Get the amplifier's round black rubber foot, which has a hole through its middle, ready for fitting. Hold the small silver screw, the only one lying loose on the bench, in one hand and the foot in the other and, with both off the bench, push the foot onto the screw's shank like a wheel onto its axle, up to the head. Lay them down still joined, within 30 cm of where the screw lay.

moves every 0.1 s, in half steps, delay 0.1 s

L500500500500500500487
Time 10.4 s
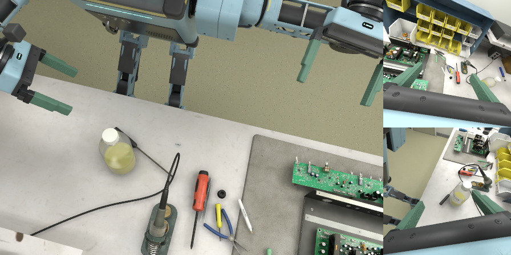C564 R445644343577563490512471405110e360666380 L568616326468555423405487530110e611653398

L492512497501502498500
L481530492505504496477
L470552483509506494500
L459570478513508492488
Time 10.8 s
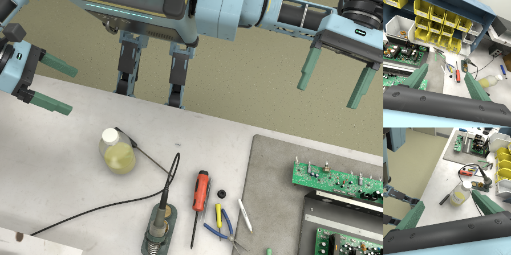C564 R445644343577563490512471405110e360666380 L565621325468557425406488532085e611654398

L451580475514510490500
L451580475514510490487
L451580475514510490500
L451580475513510489487
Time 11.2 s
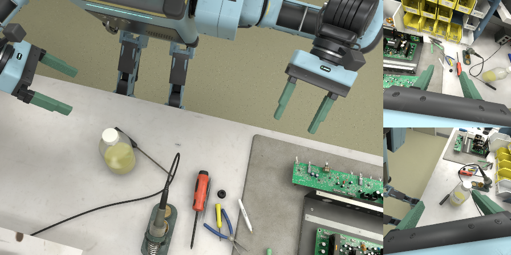C564 R445644343577563490512471405110e360666380 L555638320467567434408492537060e611655398

L453580476513512489500
L453580476513512489495
L453580476513510489500
L456580476514510488500
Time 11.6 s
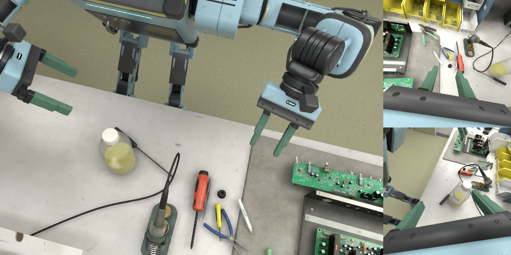C564 R445644343577563490512471405110e360666380 L546654315468575442410495544042e610651395

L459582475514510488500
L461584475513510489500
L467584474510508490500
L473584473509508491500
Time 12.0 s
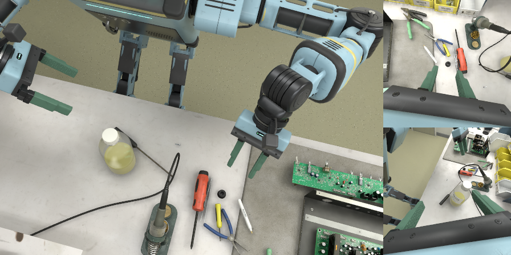C564 R445644343577563490512471405110e360666380 L535675309472584454414499551042e608643387

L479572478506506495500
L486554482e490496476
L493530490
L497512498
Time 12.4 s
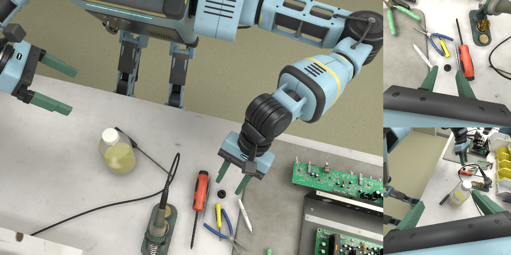C564 R445645343577563490512471405110e360666380 L531690305473587458416500554042e604638379

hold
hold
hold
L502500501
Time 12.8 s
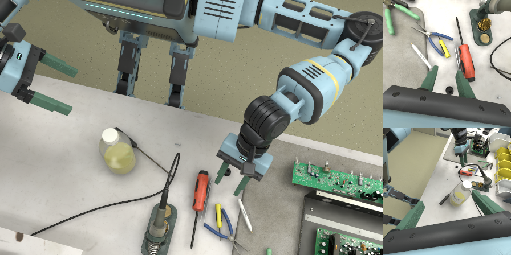C564 R445644343577563490512471405110e360666380 L531690305473587458416500554042e604639378

L505498511500506500500
L506496522500512500500
L508494533500518500500
L512494541500524500500
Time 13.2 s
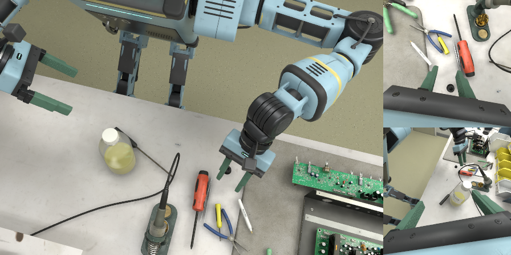C564 R445644343577563490512471405110e360666380 L532690307471587459418500557042e605640381

L515494545500526500500
L513498544500524500500
L508504533500518500500
L504510522500510500500
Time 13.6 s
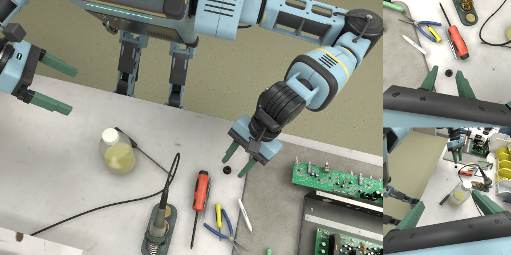C564 R445644343577563490512471405110e360666380 L535689317464587465431500572042e609648390

hold
hold
L500500500
hold
L500502500500500500496
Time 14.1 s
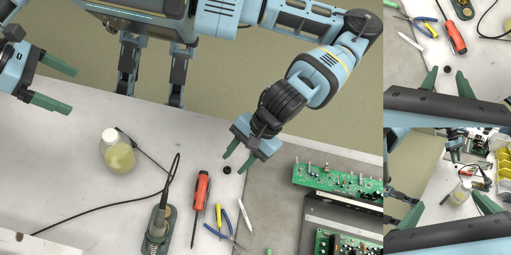C564 R445645343577563490512471405110e360666380 L535690319463587466433500574042e610650392

L496512499
L491524499500502500494
L488530496
L487528493
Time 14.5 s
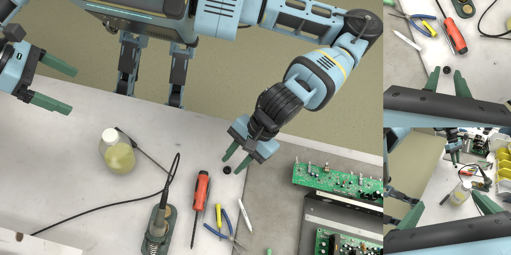C564 R445644343577563490512471405110e360666380 L534694319463587467434500575032e610650392

L490522493
L495516494
L498510496
L498502499500500500497
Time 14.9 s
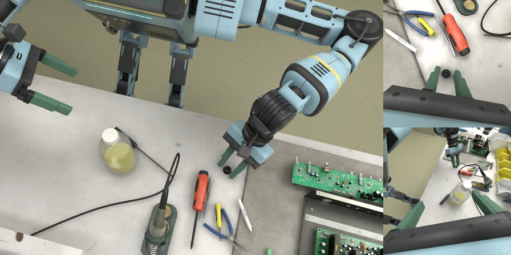C564 R445644343577563490512471405110e360666380 L532698318463587467434500575032e609648389

hold
L500500500
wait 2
L501498498
L501498498500500500486
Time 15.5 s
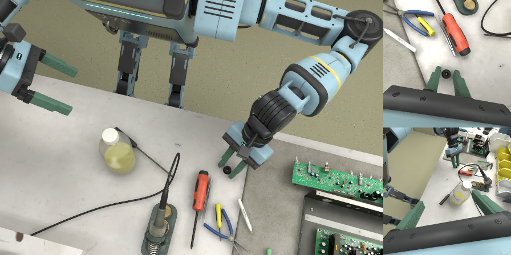C564 R445644343577563490512471405110e360666380 L532698318463587467434500575029e609648389

hold
hold
hold
R500502500500500500490 L499496502500500500497
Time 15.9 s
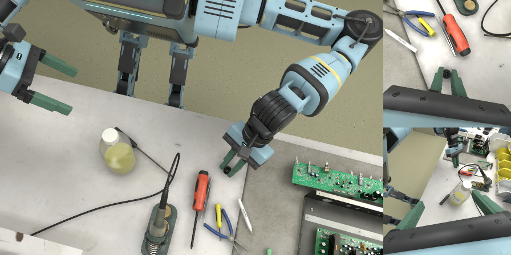C564 R445644343577563490512471405110e360666380 L532698318463587467434500575018e609648389

R500506503502506501500 L495476507500504500497
R498514506502512504486 L492456514500512500500
R496520509505518506500 L479452526500524500500
R496526512507522507490 L464458536500532500500
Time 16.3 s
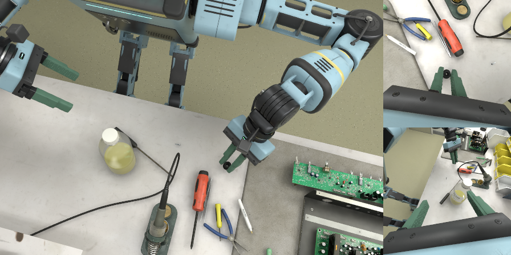C564 R445646344576564487508472404089e359666381 L531693319461587468437500577018e609648389

R496528512507522507500 L455470542501534498500
R495526514508522506490 L451482544500534500500
R495528514510524507500 L447492546500534500500
R495528514510524507489 L446496545500534500500
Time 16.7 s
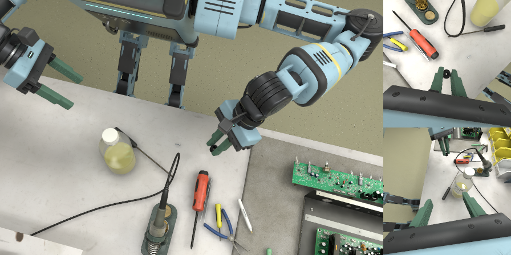C564 R444653347569569478491478403069e356667384 L521686329454587480461500592018e608644386

R495526514508524506500 L443498542500536500500
R495528514508524506490 L442500540500536500500e480472459
R493528513508522506500 L442502537502534501500e474472454
R495528514509522504494 L439502533502534501500
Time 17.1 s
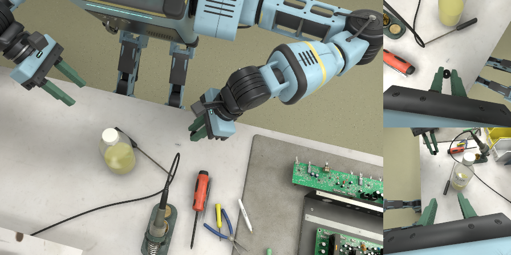C564 R442659350561574471474484405048e353667386 L508685338451587493487500599018e604638379

R495528514509524504500 L439500527500534500500
R495526514509524504500 L437502526500532500500
R494526515512524504500 L427504526500524500500
R494526515510522503500 L418506525500514500500
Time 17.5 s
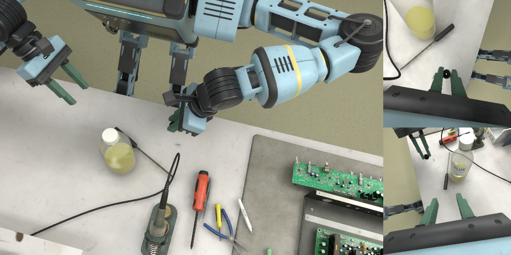C564 R442664353554577467460489409042e352667387 L496686344451587505509500600018e596629367

R494528515510522503500 L411508528
R497528515510524503500 L409512528e415464437
R497526515510524503500 L410524526
R495526514509522501500 L420538522
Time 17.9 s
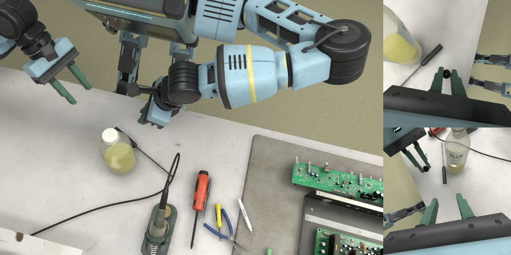C564 R441671356545582464442496419042e352668387 L474688351451587508516500599018e578619353

R496520512507518500500 L445542515
R497514508507512500500 L470538508
R501506506 L489526502e486520485
L498516499e504526491
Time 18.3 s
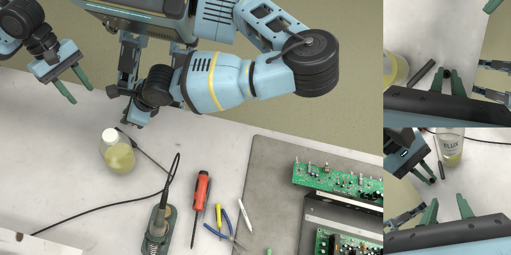C564 R440675359541584463433500426042e353669388 L464696354451587508516500599018e561617344

R500500500 Le505518496
hold
hold
hold
L500502497500500500516
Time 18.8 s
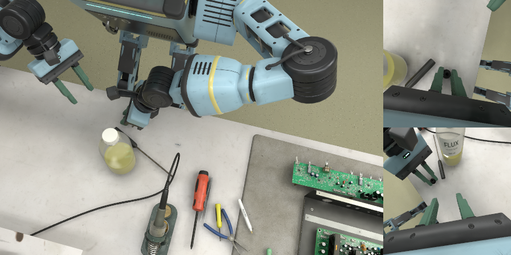C564 R440675359541584464433500426042e353670388 L464698354451587508516500599018e562620342

hold
hold
hold
L508492496500500497497
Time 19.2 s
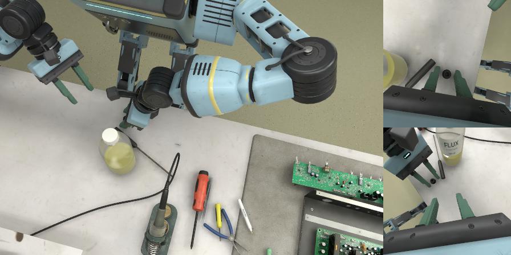C564 R440675359541584464433500426042e353670388 L464698354451587508516500599033e562621342

L521474491498502489500
R509502501500504500500 L542460483497504480496
R523508502500508500500 L566454473494504474500
R540514499500512503500 L582454465495504469496
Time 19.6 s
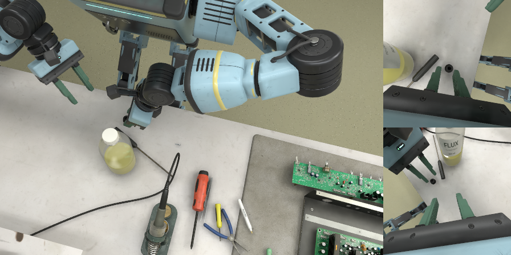C564 R440675359540584463432500426042e353670387 L468693352458591507517500599027e564617345

R552520500500516503500 L587458461496506468500
R557526499502520501500 L590466456494506467500
R558530498503522502500e561488460 L591476455493504468500e526492526
R557534496503520502500e554480462 L587498457493504468500e521500515
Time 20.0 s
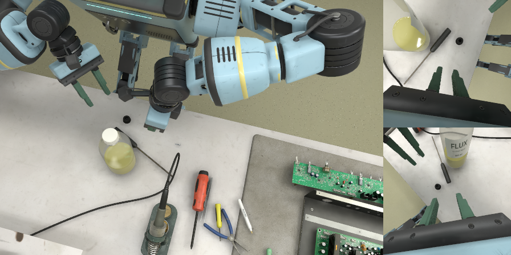C564 R451679359535585460424500435042e364671379 L487684343480598504521500598023e572611352

R551538495502518501500e551496473 L580530461493504468500e506504502
R537538492500514500500 L558550470494504474500e497512490
R523532492500508500500 L528550485e494514488
R511522495 L508536496
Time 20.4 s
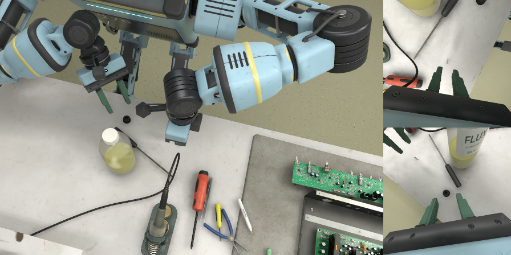C564 R461686357528586457416500445042e376669372 L502687336500600500523500597023e574612354

R504510498
R500502500500500500500 L500504500
hold
R500500500 L500500500
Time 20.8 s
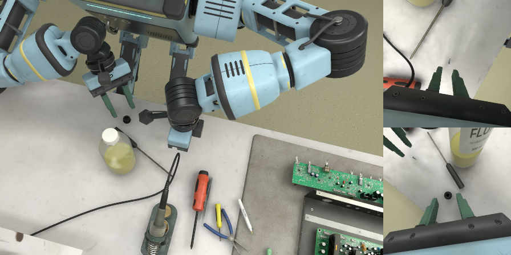C564 R463690356527586456415500447042e377671372 L504693335503600500524500597023e574613353

R502504497500500500496 L500504500
R503514492 L497516500498502499500
R505520489500500500494 L496524502498502499493
R508524486 L496526502500502500500
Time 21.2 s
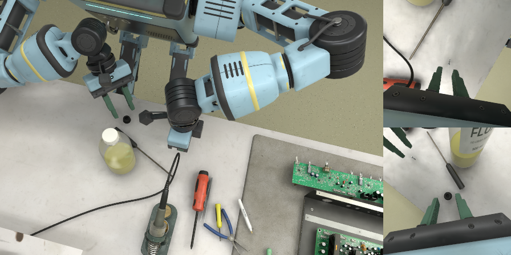C564 R464692356527586456415500447038e377672373 L504695335503600499524500597023e573614352

R509522487 L499522502500502500500
R507518490 L500518500
R503512495 L500512500
hold
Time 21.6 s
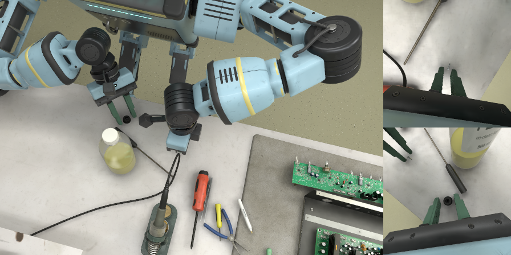C564 R465696353527586456415500447032e378674373 L504699335504600499526500597017e572615350

hold
L499504502
L499500502
L499498502
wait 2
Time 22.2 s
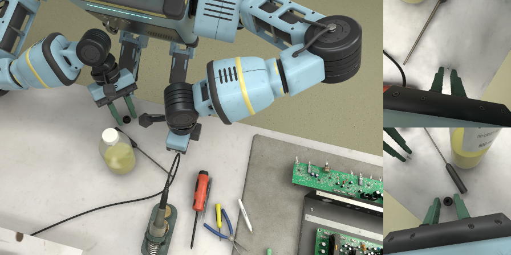C564 R465697353527586456415500447032e378675373 L504699335504600499526500597016e572615350

L500500500
R501502498500500500483 L500500500500500500483
hold
hold
R500502500
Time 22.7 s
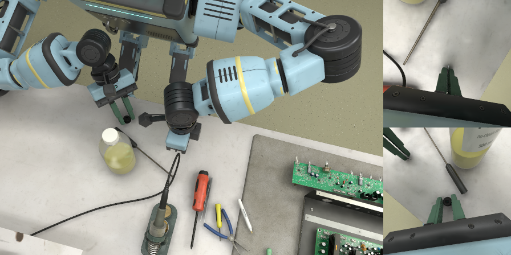C564 R465697353527586456415500447019e378675373 L504699335504600499526500597003e572615350

R500498500 L500498500
R501476498498496499500 L500480500501500506500
R507450497493492495500 L499460502504500515500
R517440497487484491500 L498454503507500525500
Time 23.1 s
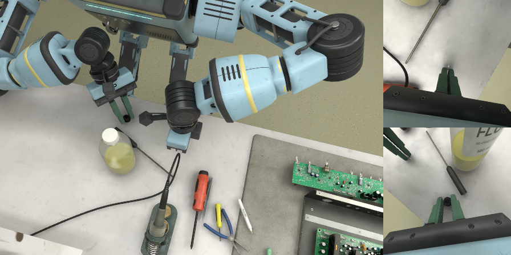C564 R466693352529585456416500446018e378674373 L504696335500600499526501597003e573615351

R526440494482476487500 L498458506508500533500
R536444491482472484500 L501460508509500536500
R544450490483472483500 L505462511509500536500
R549452491484472481500 L509462511510500537500
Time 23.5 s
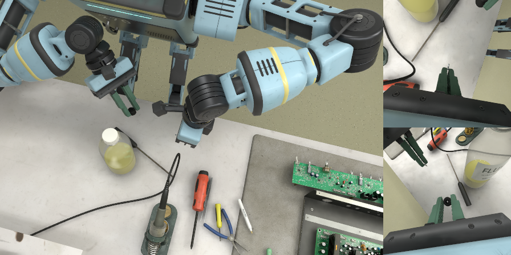C564 R472681351545576452427500431018e377670372 L504686337476597506525501597003e586619360

R550454492482472480500 L513462512510500537500
R553456491484472478500e504504501 L515464513509500536500
R552456493486472478500 L514464515509500536500
R550456492488472479500 L516464516510500537500
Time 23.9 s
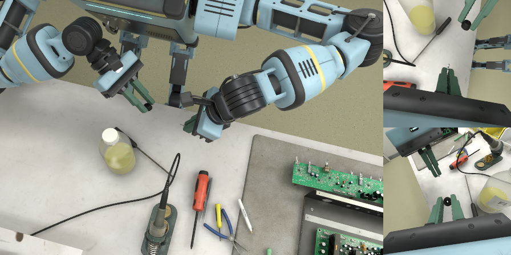C564 R483670349565561455444500417018e378670372 L506678340450586512525501597003e599630371

R549456493489472477500 L517464514510500537500
R549454493490472476500 L518464513509500536500
R551454495490472476500 L517464514510500534500
R555458492492474477500 L513470512509502529500
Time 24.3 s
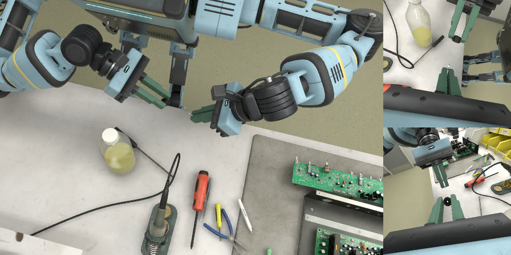C564 R494660347583546467463501407018e381672371 L510670343429568518524500597003e606640383

R559468493494478481500 L510478507505502521500
R550492492497488488500 L505490503502500511500
R537512492
R518512496
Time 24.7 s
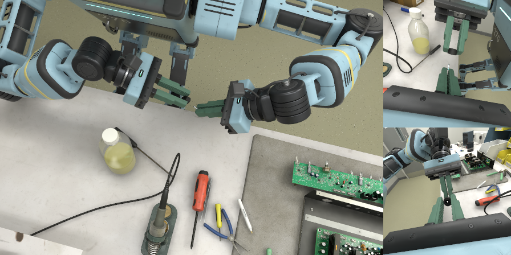C564 R506656345591535477475500403018e388674370 L512666344420557520525500597003e609646388

R506504499
L500500500
hold
hold
R502504497502498501500
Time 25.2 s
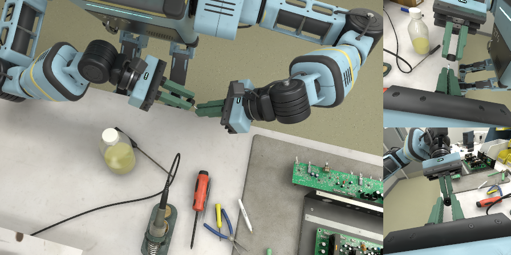C564 R508657345591534477475500403018e391675369 L512666344420557520525500597003e609646388

R503508495504496501500e500494497
R505508496
R504506498
R503502500
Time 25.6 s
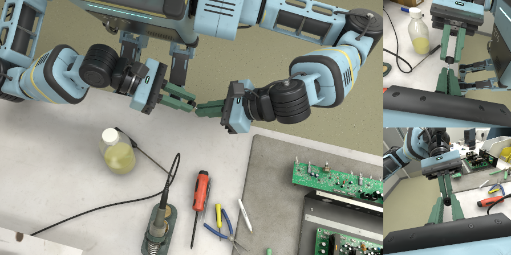C564 R508658344591535479477502403018e391674369 L512666344420557520525500597003e609646388

hold
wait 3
R504502501
R507504500
R504504498
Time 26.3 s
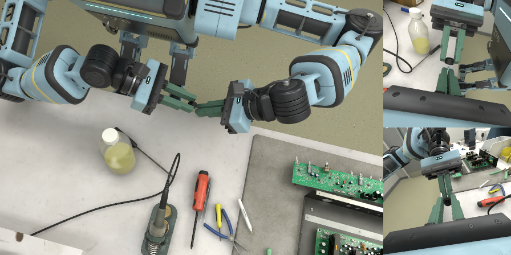C564 R509659344591535479477502403018e391674369 L512666344420557520525500597003e609646388

hold
hold
hold
R503504500499500502500
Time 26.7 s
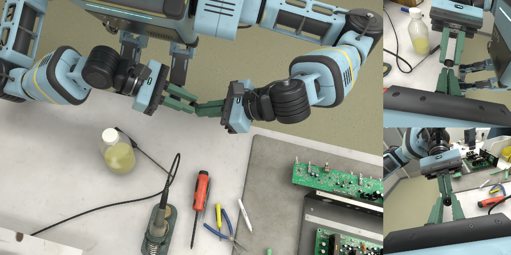C564 R509659344591535479477502403019e392675369 L512666344420557520525500597003e609646388

R506508499499502504500
R507508500498502506500
R506508499497502505500
R503506500498502503500
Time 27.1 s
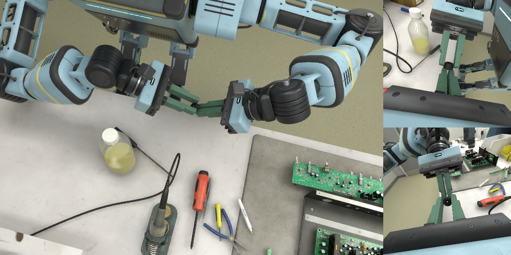C564 R511661344590538478476500403019e393674369 L512666344420557520525500597003e609646388

R503504500
hold
hold
hold
R500502500500500500518
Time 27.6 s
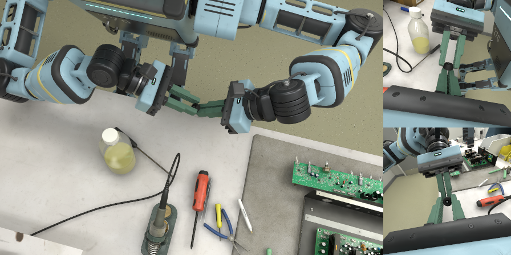C564 R511661344589538477475499403019e393674368 L512666344421558520525500597003e609646388

hold
hold
hold
R497498500 L501504498499500494500
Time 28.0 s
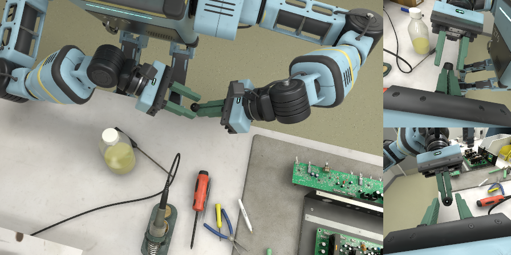C564 R511661344589538477475499403037e393674368 L512666344420557520525500597003e609646388

R493496503 L502514497497500488500
R485494504 L505522493495500479500
R477490505 L507528493494500471500
R471490506502500501500 L509532491492500467500
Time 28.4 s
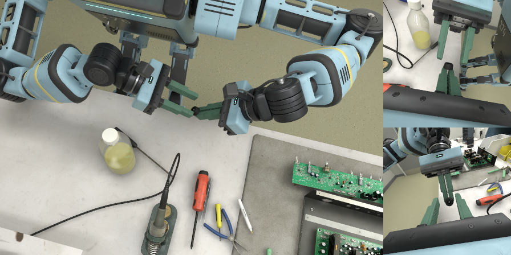C564 R509660345589538477475499403037e392674369 L513670343428567518525500597003e608644387

R471490506500500503500 L509532491492500467500
R473492507500500503504 L509532491492500467500
R471494509502500504500 L510530493493498468500
R470494508502500504505 L510530493493498468500
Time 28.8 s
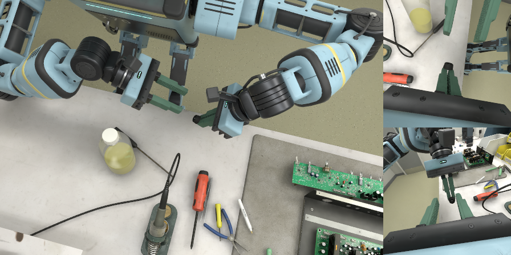C564 R502658346589540477475500403041e387673370 L515677341447583514525500597003e605639381

R470496508500500503500 L510530493491500469500e482482470
R471498506500500503503 L509530491491500469500
R471498506502500504500 L510530493492500467500
R470498508502500504503 L510528493492500467500
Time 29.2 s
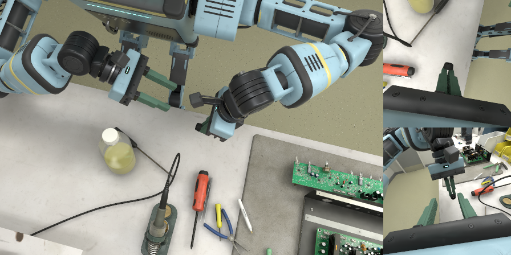C564 R496658348588542477475500403048e381671371 L517682340465593509524500597003e602634375

R470498508500500503500 L509528494492500467500
R470498508500500503503 L508528496493500468500
R471500506500500503500 L510528497493500468500
R471500506502498504503 L508530496493500475500
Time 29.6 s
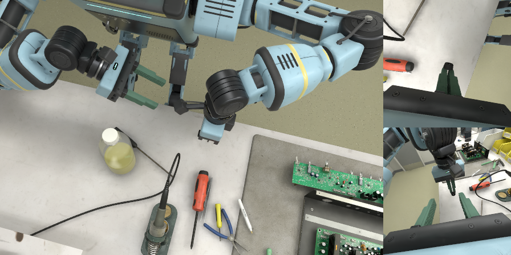C564 R489657350587545477474500403054e376671373 L519689338493600502525500597003e595627367

R470500508e470490511 L504534498497500488500
R474498509500500503503 L500530500
R481498506 L500520500
R489500502 L500510500
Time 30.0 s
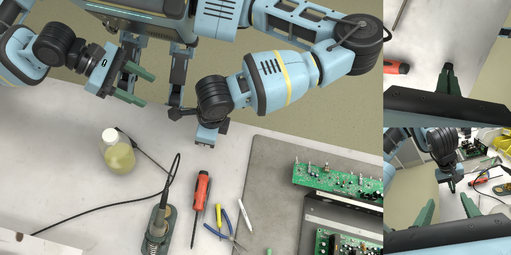C564 R483657351586547478475500403060e370669375 L520696338502600500525500597003e591625362

R494502501
hold
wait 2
L500500500500500500513
hold
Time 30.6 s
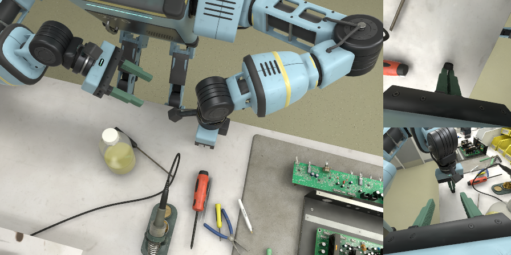C564 R482657352586547478475500403060e368669376 L520697338501600500525500597003e591625362

hold
hold
L503500500
L508500503
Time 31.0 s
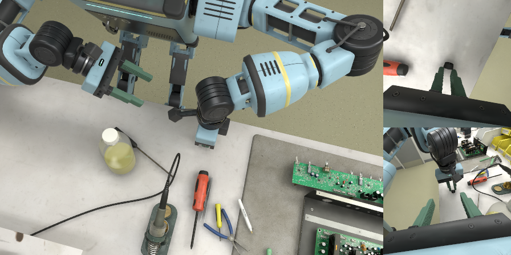C564 R482657352586547478475500403060e368669376 L520697338501600500525500597016e591625362

L510500507
L508500516
L501500516
L496500509
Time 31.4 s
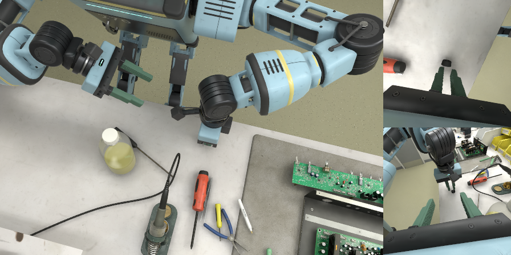C564 R482657352586547478475500403060e368669376 L522697340501600500525500597016e593626364

L493500503
hold
hold
hold
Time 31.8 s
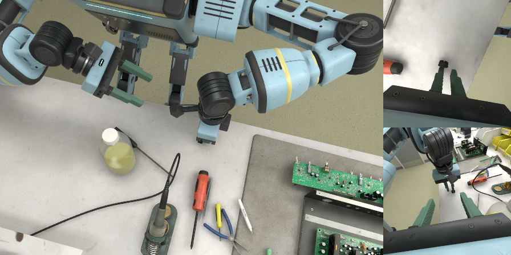C564 R482657352586547478475500403060e368669376 L521697341501600500525500597016e592626364

hold
L503492500
L507480500
L506468499501500508500
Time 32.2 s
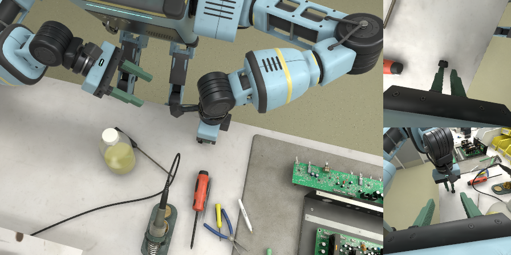C564 R482657352586547478475500403060e368669376 L521697341501600500525500597016e592626364

L503458500503500517509
L506446499507500525500
L508436499508500530519
L512430497507500532500
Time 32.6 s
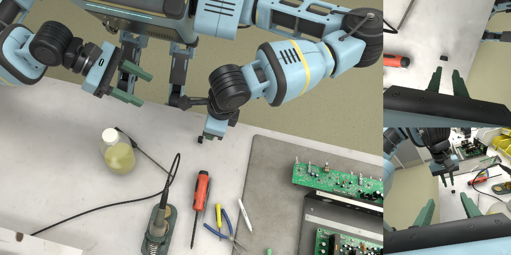C564 R482657352586547478475500403060e368669376 L522687341490599503525500597025e598628371

L512430497508500530512
L511444498507500525500
L508460499504500518500
L504480501503500510500
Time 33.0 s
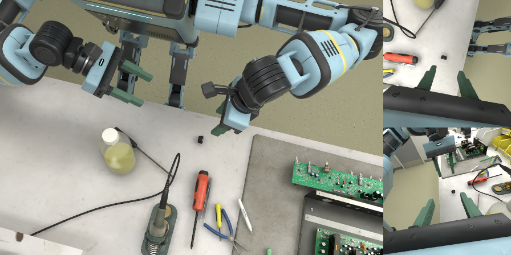C564 R482657352586547478475500403060e368669376 L524672340468594508524500597049e604634380

hold
hold
hold
hold
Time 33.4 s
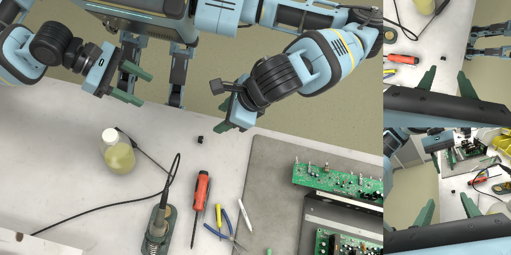C564 R482657352586547478475500403060e368669376 L525670340464593509524500597049e605635381

hold
hold
hold
hold
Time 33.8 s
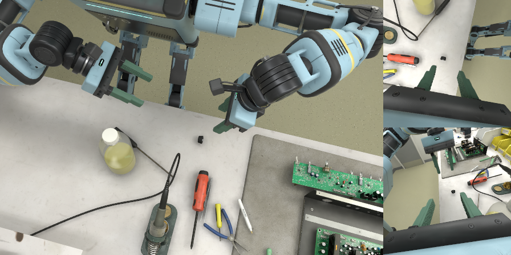C564 R482657352586547478475500403060e368669376 L525670340464593509524500597049e605635381

hold
hold
hold
hold
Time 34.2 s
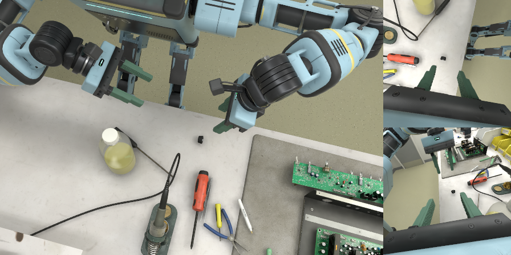C564 R482657352586547478475500403060e368669376 L525670340464593509524500597049e605635381

done
